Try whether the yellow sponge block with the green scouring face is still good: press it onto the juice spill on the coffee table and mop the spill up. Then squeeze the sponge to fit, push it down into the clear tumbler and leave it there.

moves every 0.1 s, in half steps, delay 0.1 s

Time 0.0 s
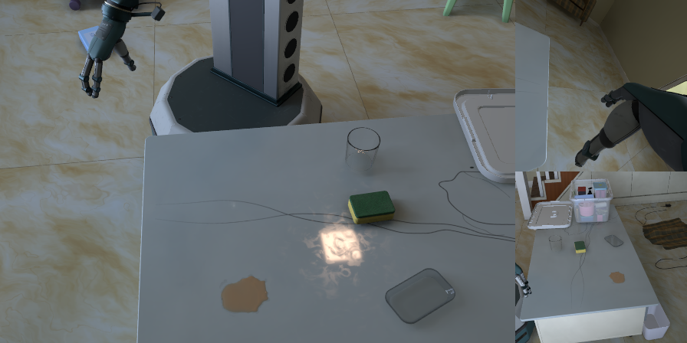C549 R412701495500600500438500421096t515488623i521606624m504606625e426560520

hold
R515502496498496500500
R540504488496490501500
R566508479493482503500
R587510474493476503500
R601510470492472503500
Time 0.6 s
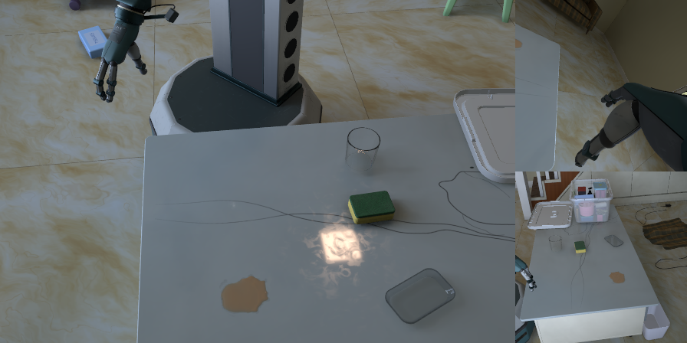C549 R422702492499600496446496416096t515488623i521606624m504606625e430562515

R606512467490470503500
R608512465490468501500
R610512465490468499500
R610512465488468498500
R610512467488470498500
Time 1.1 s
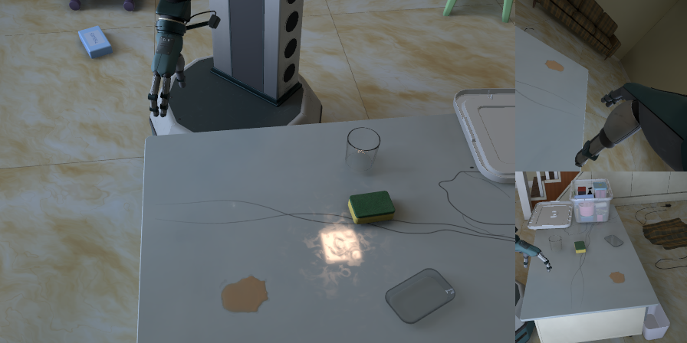C549 R449705484500599488472488405096t515488623i521606624m504606625e447569503

R610512467488470496500
R610512465488470496500
R608512467490470497500
R608512467490472497500
R608514467489474494500
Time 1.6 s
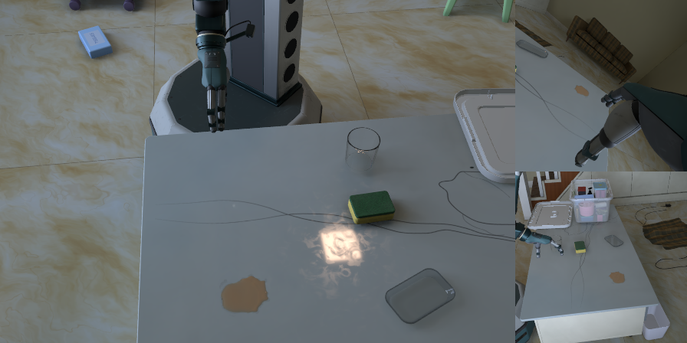C549 R477709475506598479499479402096t515488623i521606624m504606625e470576496

R610516467489476494500
R608518467491476495500
R606522469491478495500
R606526469491480493500
R604528468491480493500
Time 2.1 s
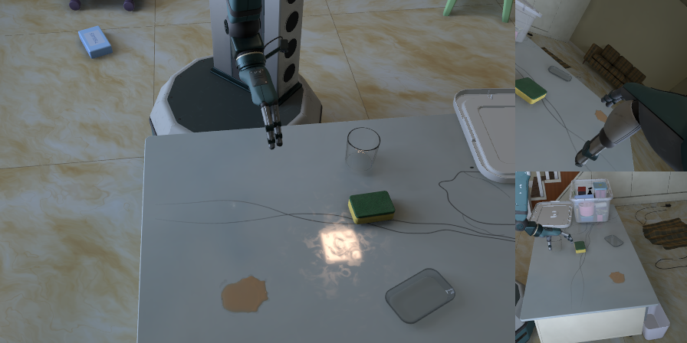C549 R505714466515595473518470406096t515488623i521606624m504606625e489584496

R604532468493482493500
R601534470493484493500
R595534471493486493500
R589534472493486493500
R580530475493488493500
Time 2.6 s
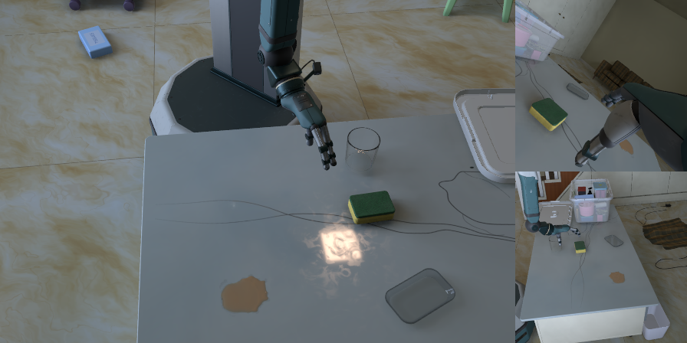C549 R532722458525592470530463412096t515488623i521606624m504606625e504596498

R568526479495490495500
R546518486497494495500
hold
R504500499
hold
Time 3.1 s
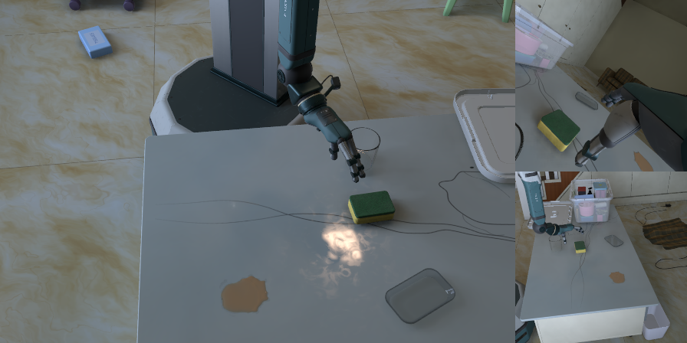C549 R544727454530590468534459416096t515488623i521606624m504606625e511604500

hold
R502502498502500500500t500501500i500499500m500499500
R511514492510502497500t500505501i500495501m500495500
R525528481519506497500t500504501i500495501
R534540473527508496500t500504501m500495500
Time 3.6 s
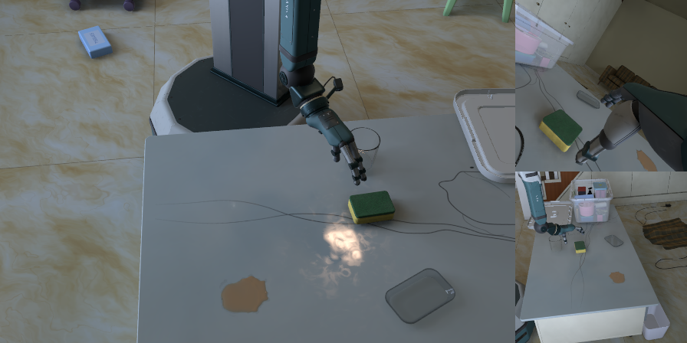C549 R546729453531591472532463413096t515491624i521602625m504603625e511605501

R539548469533512495500t500507501i500496501m500500501
R539556469531512496500t500501500i500499500m500499500
R534562475527510498500m500499500
R523562483518508499500
R511558492510504499500t500499500
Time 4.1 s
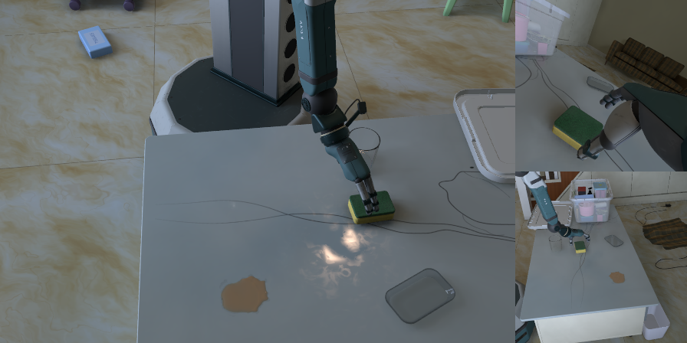C549 R556744446532595494523486404091t515494624i521599625m504600625e513615502

R505548497
R502536498
R500520500
R498506500500500500500
hold
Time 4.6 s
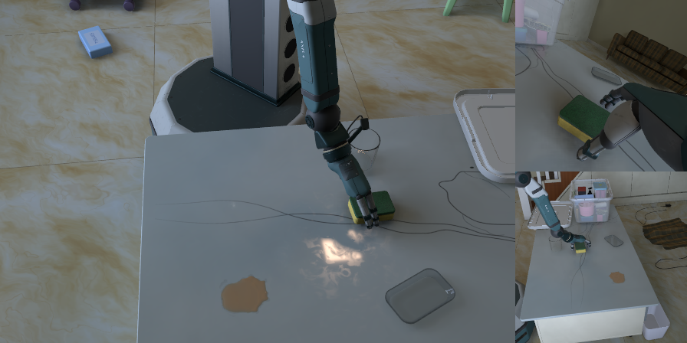C549 R558754446532595496522489403091t515494624i521600625m504600625e513627503

hold
Rt500506500i500494500m500495500
Rt500512500i500488500m500488500
Rt500512500i500488500m500488500
Rt500511500i500489500m500488500
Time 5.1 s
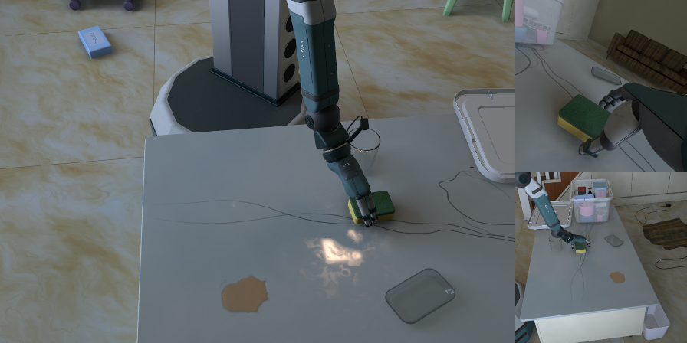C549 R557754446532595497522489403075t516502625i521591625m504592626e513627503

Rt500504500i500497500m500499500
Rt500516499i500490499m500495499
Rt500503500i500497500m500498500
Rt501517498i500488499m500492499
Rt502528494i499480497m500487498
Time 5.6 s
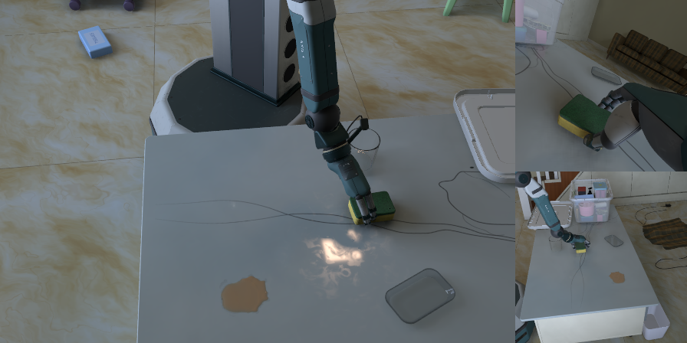C549 R557754446532595497522489403056t515512625i521582625m504584625e513627503

Rt501522496i500484498m500489498
Rt500512498i500490499m500491499
Rt500505500m500493500
Rt500502500i500496500m500495500
Rt500502500i500497500m500496500
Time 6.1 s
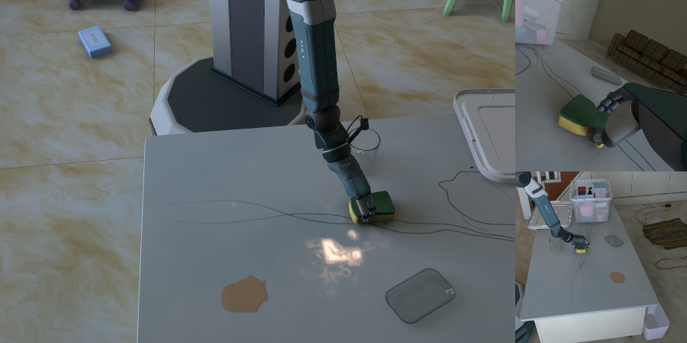C549 R557754445532595497522489403036t516523624i521572625m504575625e513627503

Rt500502500
Rt500502500i500497500
Rt500502500i500498500m500497500
hold
Rt500503500
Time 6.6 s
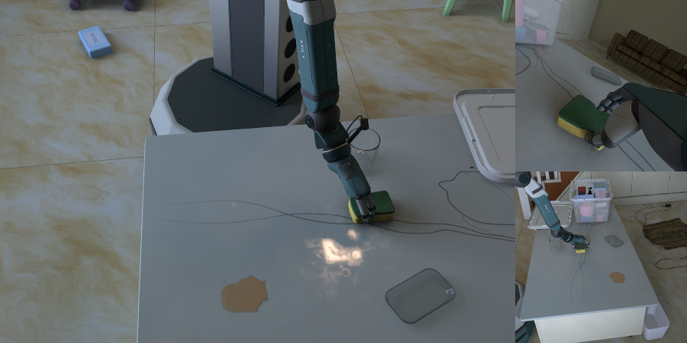C549 R557754445532595497522489403043t515517625i521574626m504575626e513627503

R494486497498500500500
R485464492492502497500i500498500
R471444480489506492500
R456432471487510492500t500505499
R439434459487514492500
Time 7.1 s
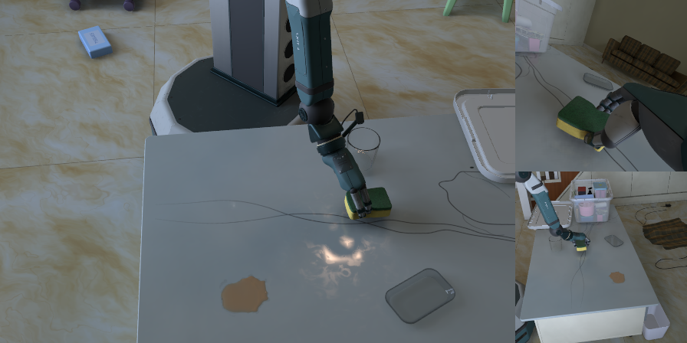C549 R553746442535593490518483403045t515515625i521575626m504575626e511621501

R428448451489516494500t500505499
R419462444490518497500
R415468441492518497500
R414470439494518497500t500505500
R414472439496518499500
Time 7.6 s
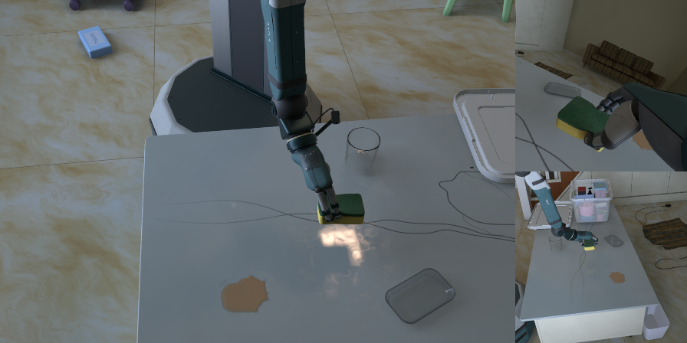C549 R533733428536590476502473404046t515514624i521575626m504575626e500612495

R413474441500518500500
R412472439502518500500
R412470439502518500500
R412472439504516503500
R412472439508516503500
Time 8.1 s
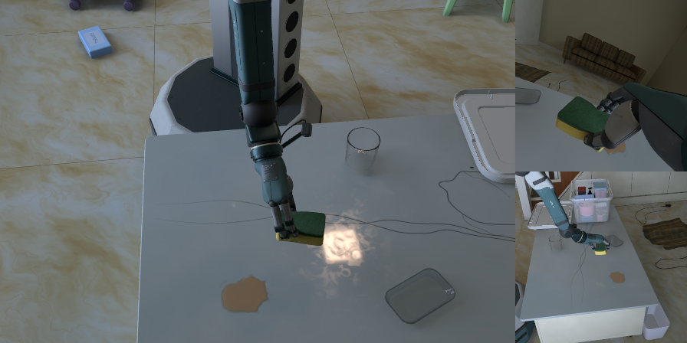C549 R510726411532590471486474404046t515514625i521575626m504575626e487608491

R414472439510516501500
R419476444510514501500
R426480449510512501500
R436486456514510502500
R449492464516508502500
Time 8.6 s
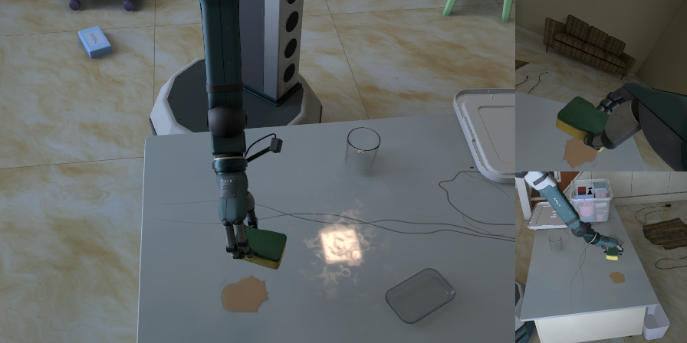C549 R490720396527593476474483405046t515514625i521575626m504575626e476606489

R467498477512504502500
R483498490
R494498497
hold
hold
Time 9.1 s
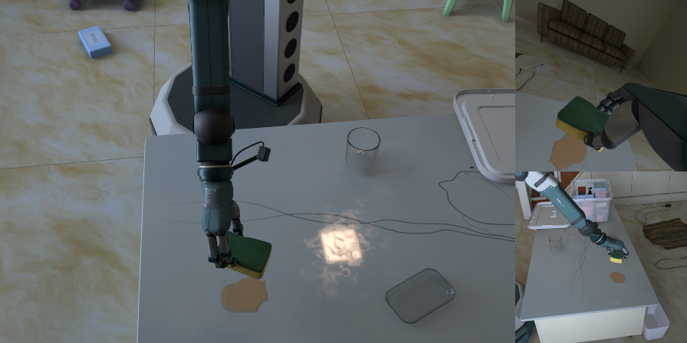C549 R484719392526595482472489405046t515514625i521575626m504575626e472608489

R500504500
R500516500e500516500
R500530500e500530500
R500544502e500544500
R500548500e500548500
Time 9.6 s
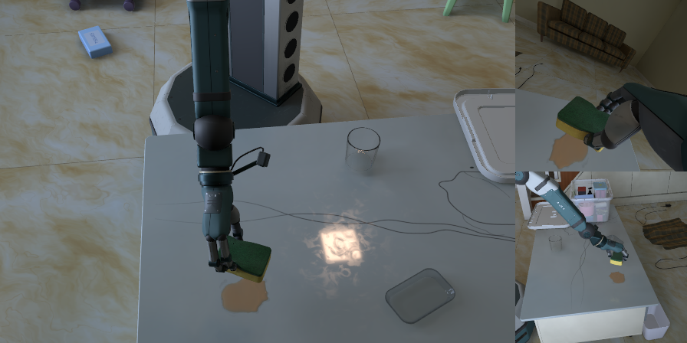C549 R484724392526595481472489405046t515514625i521575626m504575626e472611489

R500548500e500550500
R500546500e500546500
R500542500e500542500
R500538500e500538500
R500532500e500534500
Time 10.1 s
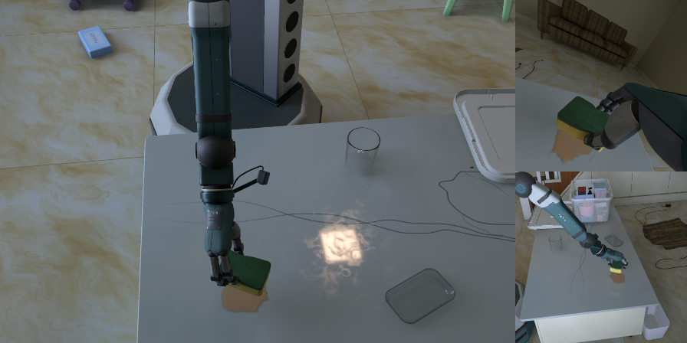C549 R484737392526595481472489405046t515514625i521575626m504575626e472624489

R500530500e500530500
R500528500e500530500
R500528500e500530500
R500528500e498530502
R500520500e500522502
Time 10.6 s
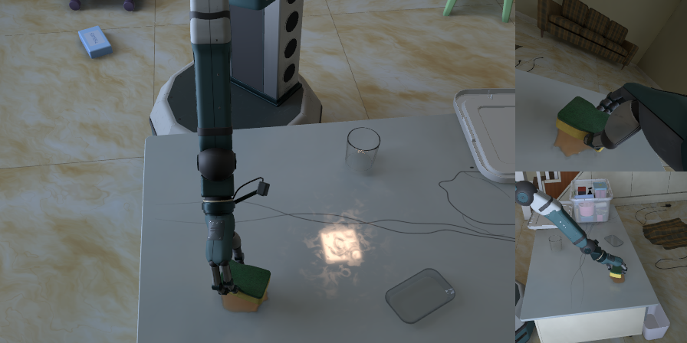C549 R484745392526595481472489405046t515514625i521575626m504575626e472632489

hold
hold
hold
hold
hold
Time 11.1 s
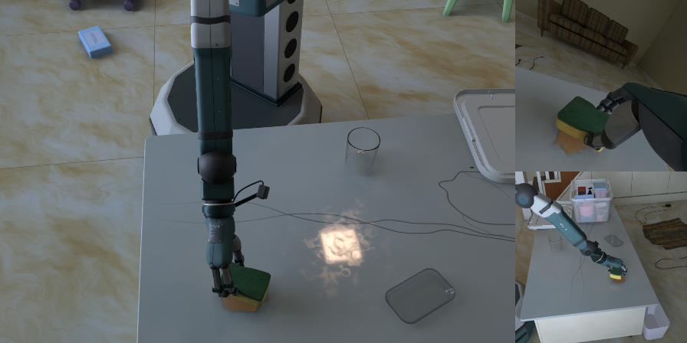C549 R484747392526595481472489405046t515514625i521575626m504575626e472635489

R501520504
R501538508
R503542508
R503530505
R502518502
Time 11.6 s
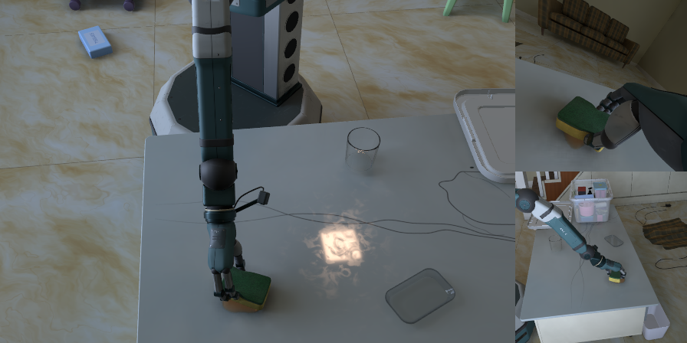C549 R485754394526595482472489405046t515514625i521575626m504575626e472640489

R501506504
R512502516500498500500
R522500527500496500500
R518500541
R503500547
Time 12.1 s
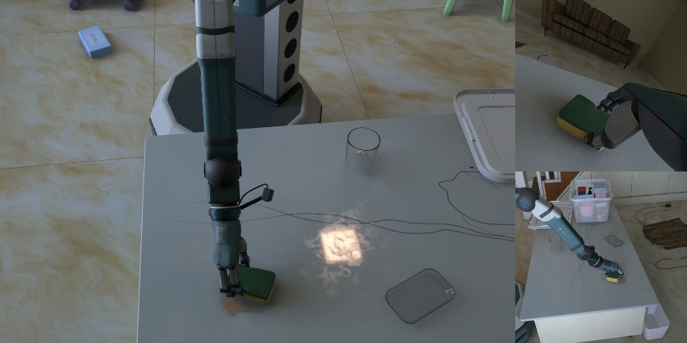C549 R488754398526595482474489404046t515514625i521575626m504575626e474640489

R481500536502504500500
R462502515502506500500
R457502490500508500500
R462500468500506500500
R470500453500504500500
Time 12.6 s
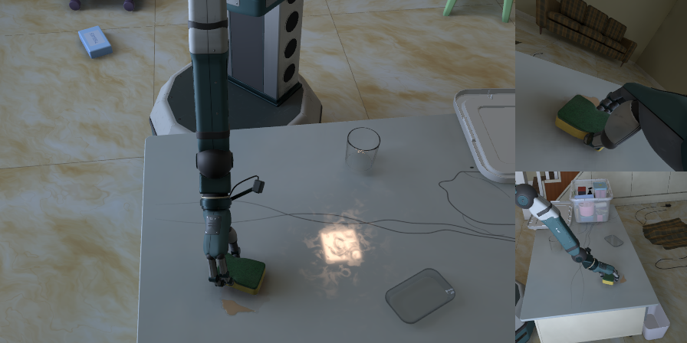C549 R481755402526595481470489405046t515514625i521575626m504575626e471635489

R477500448500504500500
R488500446
R496500445
R515500454500498500500
R531500464500494500500
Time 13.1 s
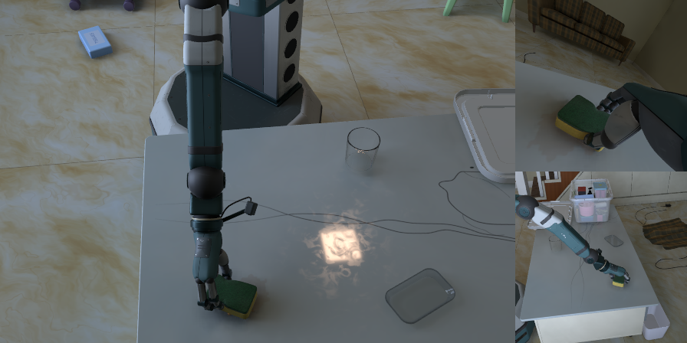C549 R477754388525595481468489406046t515514625i521575626m504575626e469646489

R544500486500494500500
R548502507498492500500
R540500528498494500500
R534500543500494500500
R525502550
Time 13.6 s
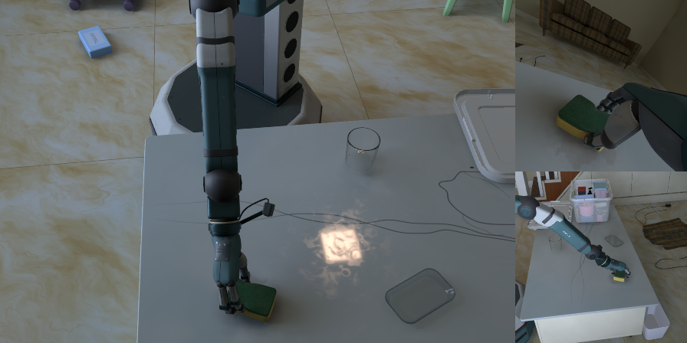C549 R488754389526595482474489404046t515514625i521575626m504575626e473648489

R517502553500496500500
R508500554
R501500551
R498502530
hold
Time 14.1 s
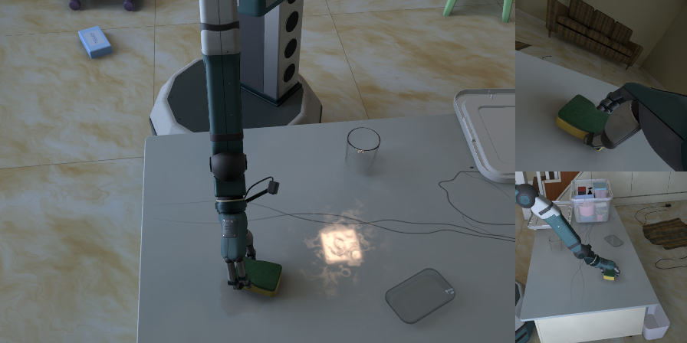C549 R490754402526595482476488404046t515514625i521575626m504575626e475636489

R502502502
hold
R500498502
R502482502499494506500
R505460505496488512500
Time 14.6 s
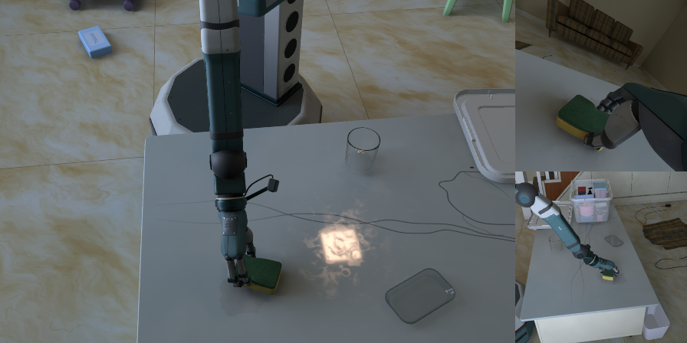C549 R490754403526595483476489404046t515514625i521575626m504575626e476635489

R509438505492482517500
R511426510491476521500
R512420512490474525500
R514420514490474525500
R520428517490474525500
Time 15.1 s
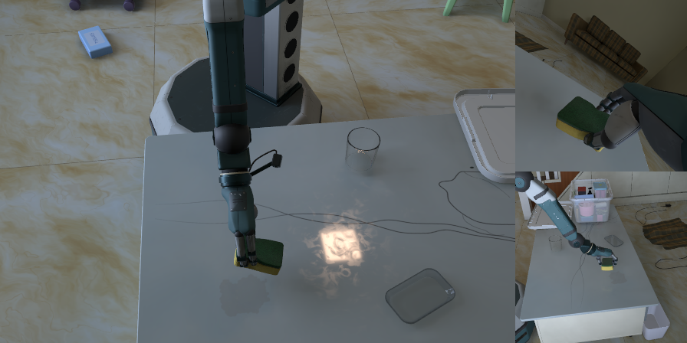C549 R492736405512597478499478402046t515514625i521575626m504575626e477620491

R525438524491474523500
R532450533491474523500
R536464542491474523500
R543478551489472521500
R549486555489472521500
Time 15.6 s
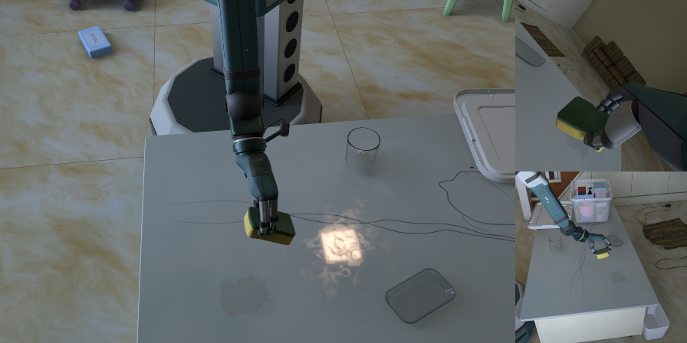C549 R499722413497595470527472408046t515514625i521575626m504575626e481604497

R550490558489472521500
R550492558489472521500
R550492558489472521500
R550492558489472521500
R550492560489472519500
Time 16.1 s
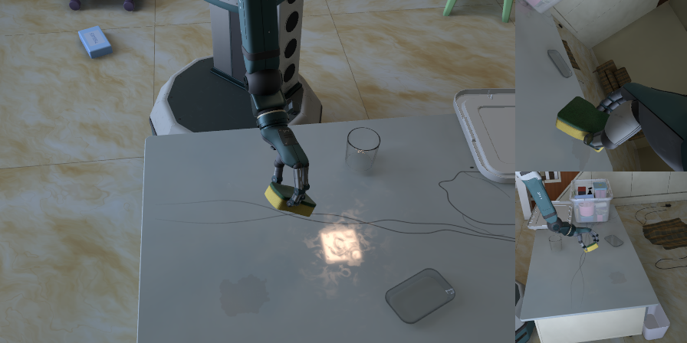C549 R512719428488590457556470423046t515514625i521575626m504575626e488598502

R550492560487472518500
R548492557485472518500
R548494557485472520500
R546494557487472518500
R546492557485472518500
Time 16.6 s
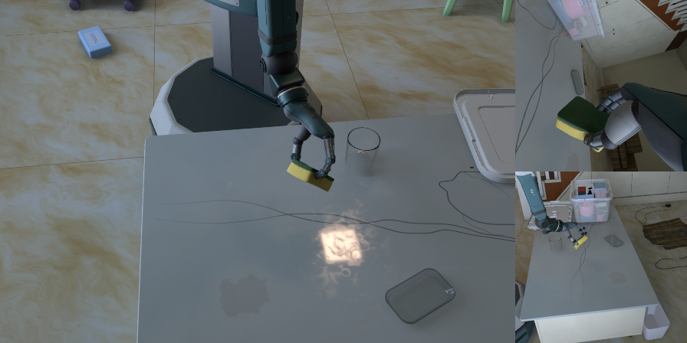C549 R524717443485580442578474444046t515514625i521575626m504575626e497595507

R546492557483472518500
R546494557483472518500
R546494557483472518500
R544494557484474516500
R544494557484474516500
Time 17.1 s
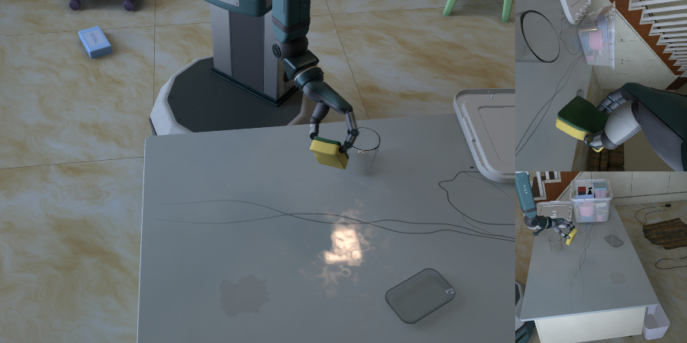C549 R536715458490568427594482470046t515514625i521575626m504575626e506594512

R544494557482472516500
R546498557480472515500
R546502559480472515500
R544504557480472513500
R544508559480474513500
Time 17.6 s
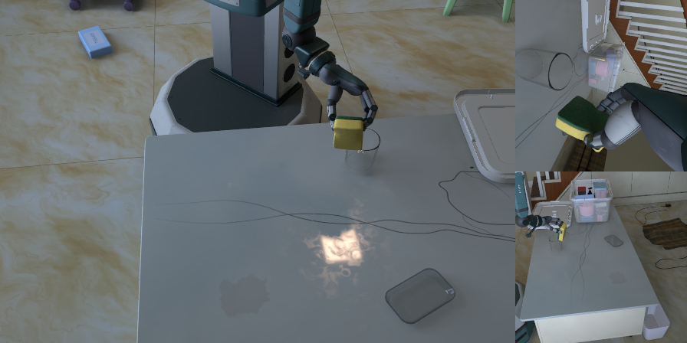C549 R548713473501553415600493497046t515514625i521575626m504575626e515595518

R543510555480474511500
R541510552482476512500
R536510546484480510500
R529508538487484506500
R517504523492490503500
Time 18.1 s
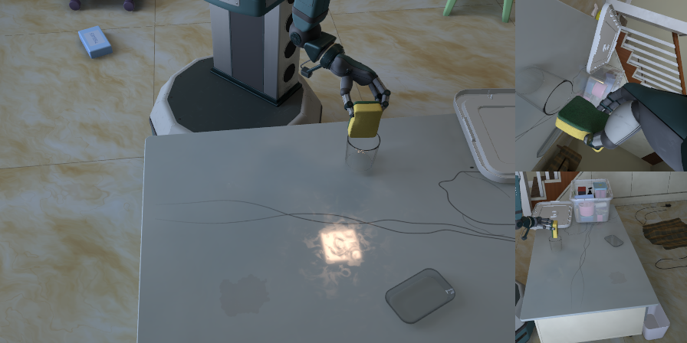C549 R559715486515539409598505518046t515514625i521575626m504575626e525601523

R507502509
hold
hold
Rt500508499i500496499
Rt501520497i500489498m500493498
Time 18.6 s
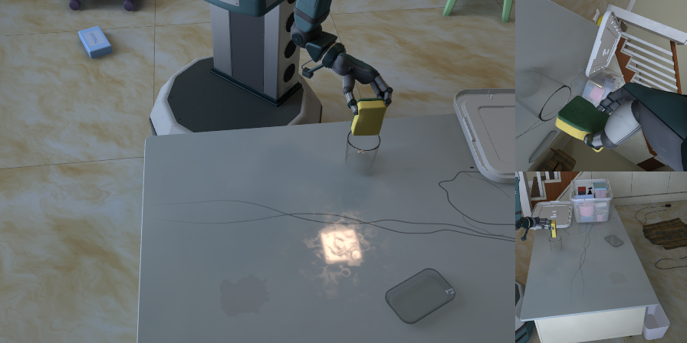C549 R560716488518537409598506521046t515514625i521575626m504575626e528603525

Rt502532492i499481495m500489497
Rt503539488i499476493m500486496
Ri499479493m500487496
Rt502522493i500485496
Rt501512497i500490498m500492499
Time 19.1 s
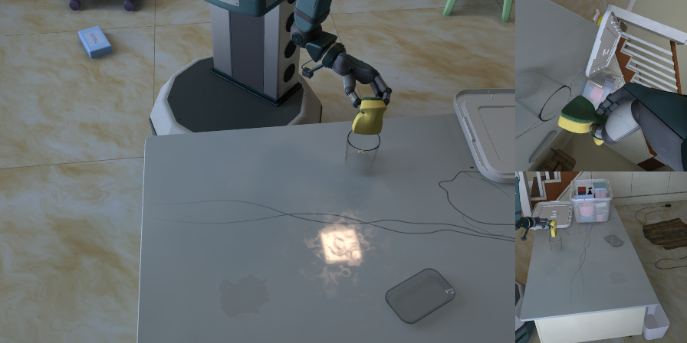C549 R560716488518537409598506521018t516533622i521564624m504568624e528603525

Rt501507498i500493499m500494499
Rt500506499i500494499m500495499
Rt500505499i500495499m500495499
Rt500505499i500496499
Rt500505499i500497499m500496499
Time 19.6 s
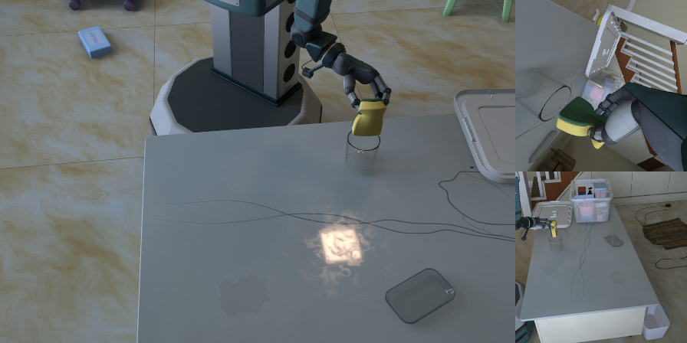C549 R560716488517537409598506521027t515525624i521566625m504568626e528603525

Rt500505499
Ri500497499m500496499
Rt500506499i500497500
Rm500497499
R500508500498498502500
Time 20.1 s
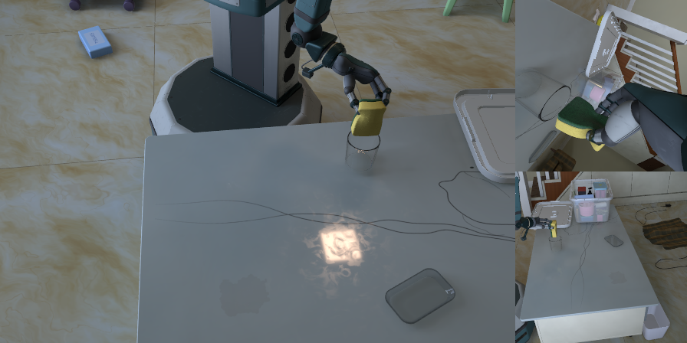C549 R560716488517537409598506521033t515521625i522568626m504568626e528603525

R502520500495498503500
R502528500495498503500t501507499
R502530500496498501500i500496499
R502532500
R500532502
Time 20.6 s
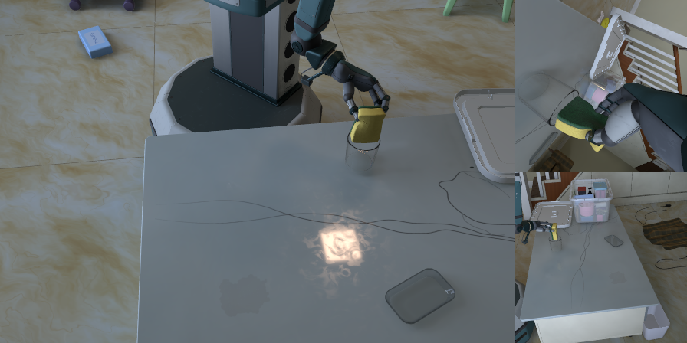C549 R561722488518534408597508522034t515519625i522568626m504569626e530609523

R500532502
R500532502
R500530500
R498526502
R498518502
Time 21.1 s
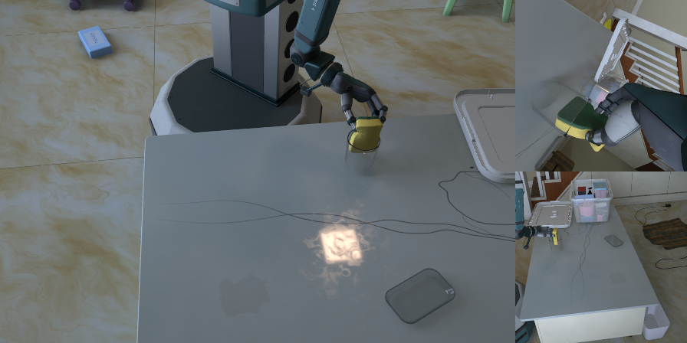C549 R561730488518534408597508522034t515519625i522568626m504569626e532618521

R500508500
hold
hold
hold
Rt500504500i499500500m500499500
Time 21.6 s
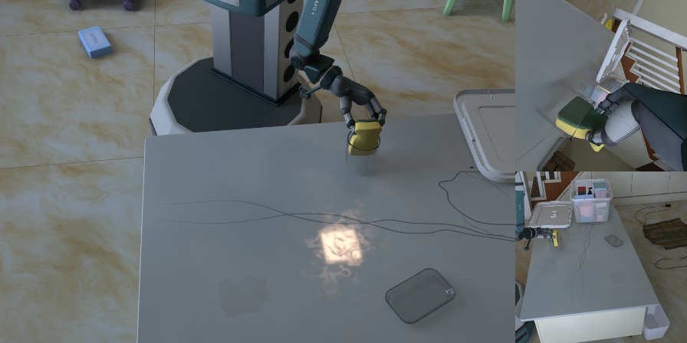C549 R560732488518534408597508522034t515519625i522568626m504569626e532620521

Rt500493501i500512501m500511501
Rt500482500i500523500m500519500
Rt500482499i500523499m500522499
Rt500484498i500519498m501519498
Rt500492498i500508498m500510498
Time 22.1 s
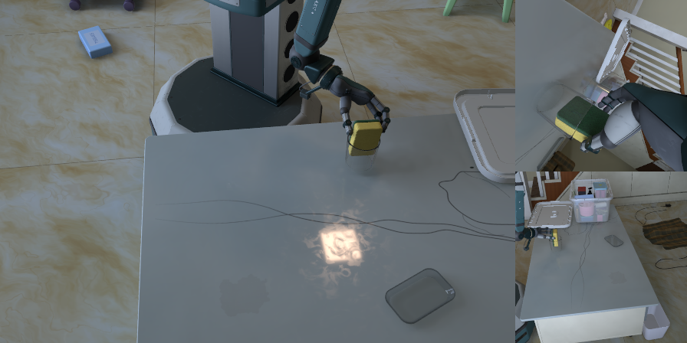C549 R560732488518534408597508522075t515502625i521592626m504590626e532620521

Rt500498499i500502499m500503499
Rt500501500i500499500
R500484500
R500460500
R500442500i500499500
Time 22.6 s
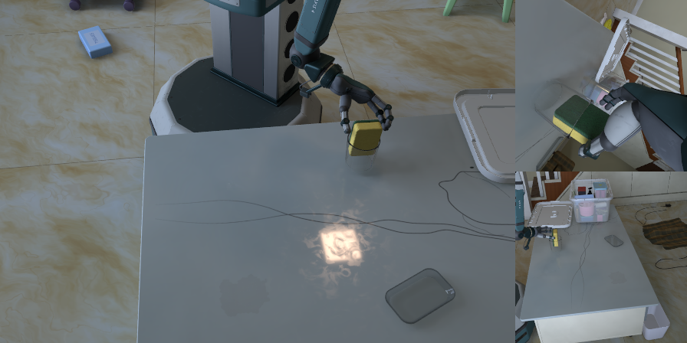C549 R560730488518534408597508522084t515498624i521597625m504596625e532619521

R500432500
R500446500
R498474500
hold
hold
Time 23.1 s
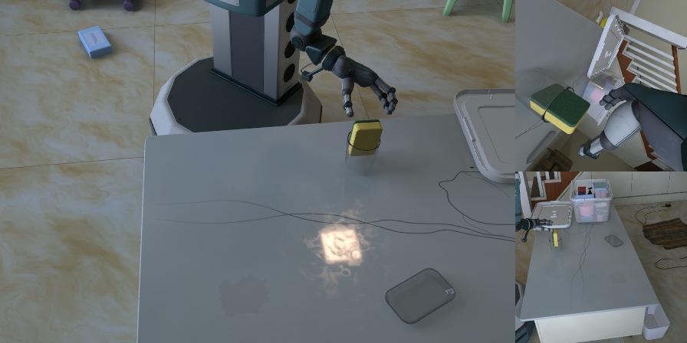C549 R560718488518534408597508522083t515498624i521596625m504596625e529605524

Rt500501500i500498500m500499500
R500500498508504497500t500512500i500487500m500488500
R500498498517506496500
R501496496525510495500t500512500i500488500m500488500
R501496496529512494500t500511500i500488500m500488500
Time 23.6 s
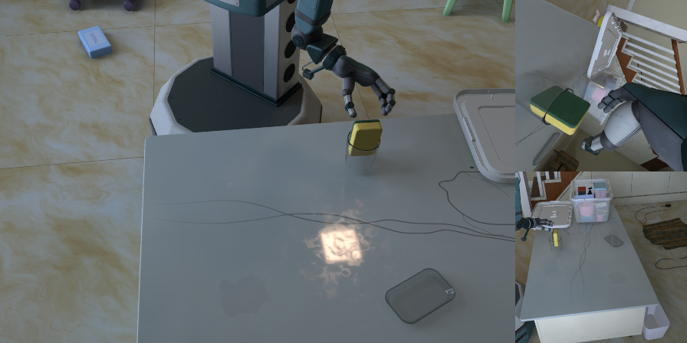C549 R560718488516541410598505520062t515508624i521584625m504586625e528604524

R501496496531514492500t500511500i500488500m500488500
R501496496531516492500t500510500i500488500m500488500
R501496496531516494500t500509500i500489500m500488500
R501496496529516494500t500510500i500495500m500495500
R501496496529518494500t500508500i500496500m500495500
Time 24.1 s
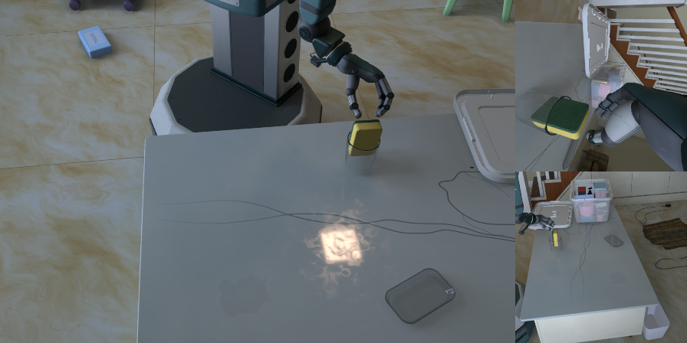C549 R560718487508564424600495506030t515522625i521567625m504568625e524595526

R501498494529518494500t500504500m500497500
R501498494529518494500t500502499i500497499m500498499
R501496494527520494500t501511497i499492498m500496499
R501498496525518495500t500504499i500497499m500499499
R501500496521516495500t501509498i500495499m500497499
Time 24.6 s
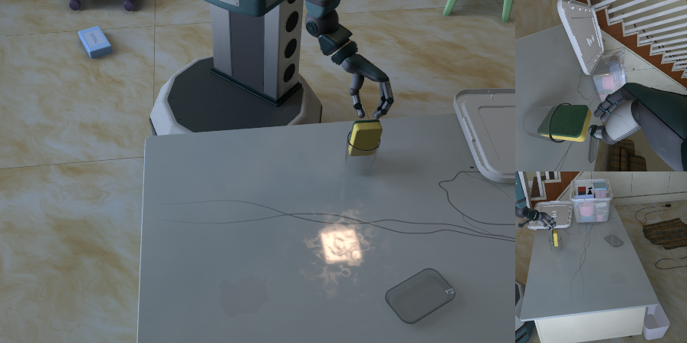C549 R560718486500582443599490487014t516533623i521560624m504564625e520589527

R500514498512510498500t499495502i500505502m500501501
R500530498i500505501
R500540500
R500538500
R500538500
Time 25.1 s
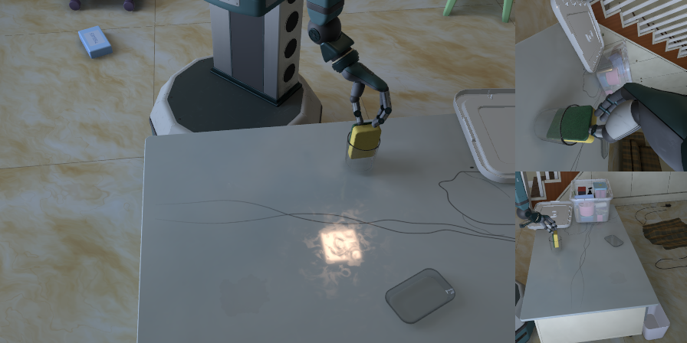C549 R560725486498586449598490480019t515530625i521564625m504564625e521592525

R500538500
R500534500
R500528502
R500518502t501500499
hold
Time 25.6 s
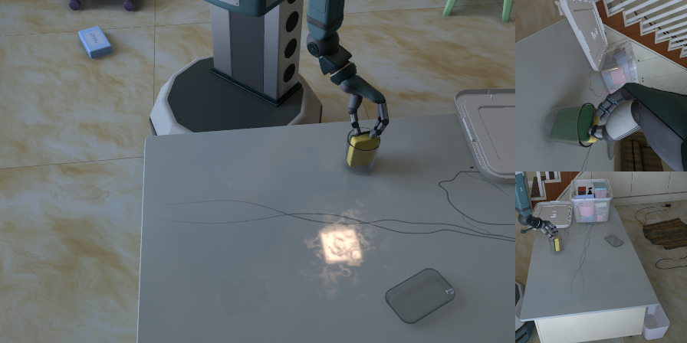C549 R560733486498586449598490480020t514529625i521564625m504564625e524601522

hold
Ri500500501
R500496500t502492500i500507501m500507500
R500474500t502478500i500521500m500519500
R500448500500502498500t502462499i500537498m500528500
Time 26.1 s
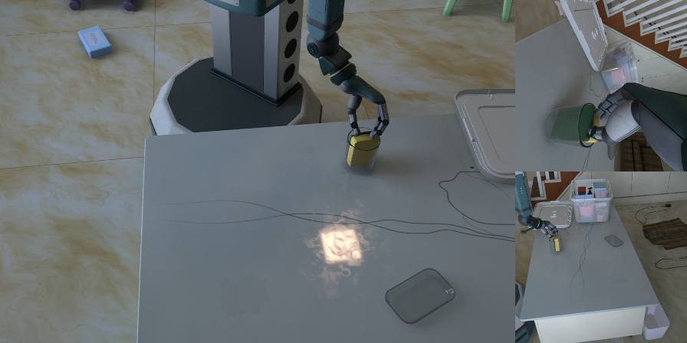C549 R560733486498586449598490480026t515527624i521567626m504568625e524601522

R498426502501506492500t501458496i500544494m500534500
R494418501504512484500t500477498i500524497m500525499
R492432501505516477500t499492499i500506499m500514499
R492454501506518473500i500496502
R492468501506518473500t499502501
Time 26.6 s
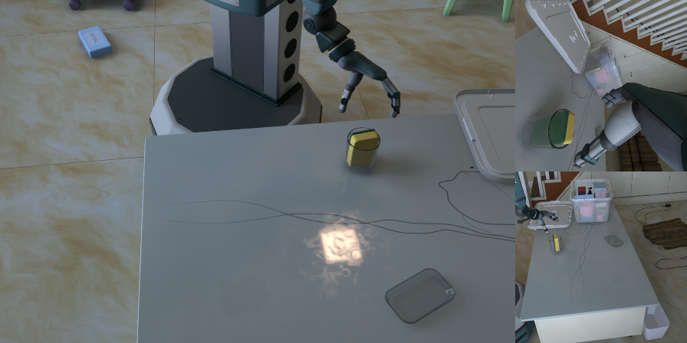C549 R559715487505587452593478471096t516486622i521608623m504605625e518587527

R492474503506516475500
R492478501505514479500
R494482501505510482500
R496490501501506490500
R498498500
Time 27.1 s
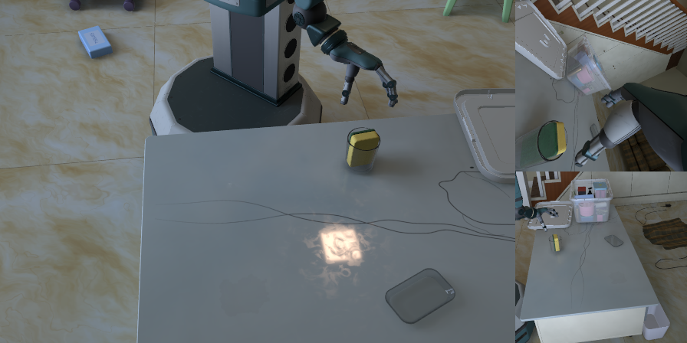C549 R558709487517588455583462458096t515488623i521606624m504606625e515585528

hold
hold
hold
hold
hold
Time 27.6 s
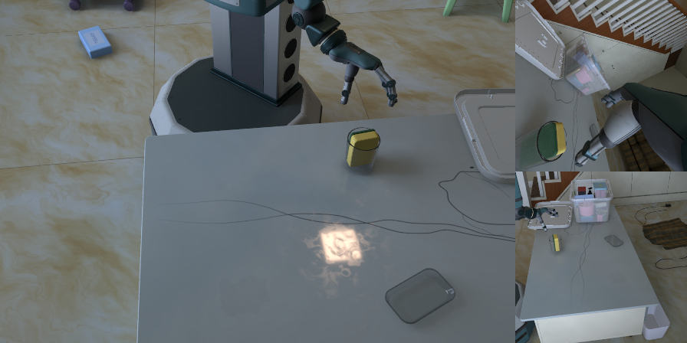C549 R558709487517587454582462458096t515488623i521606624m504606625e515585527

hold
hold
hold
hold
hold
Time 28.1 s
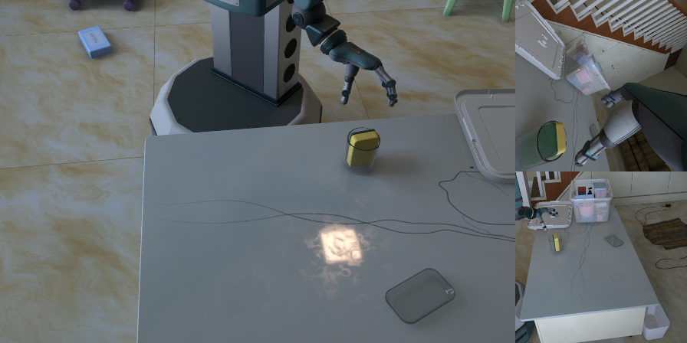C549 R558709487517587454582462458096t515488623i521606624m504606625e515585527

hold
hold
hold
hold
hold
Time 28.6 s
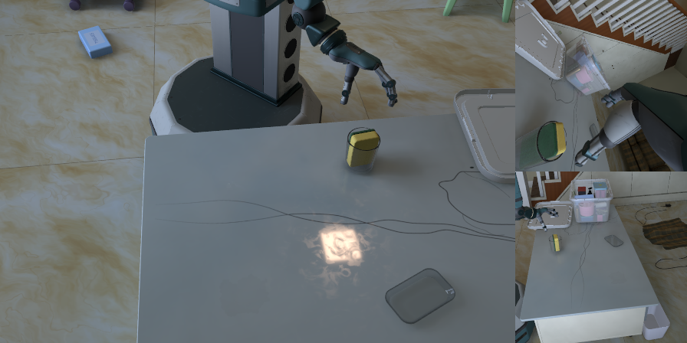C549 R558709487517587454582462458096t515488623i521606624m504606625e515585527

done
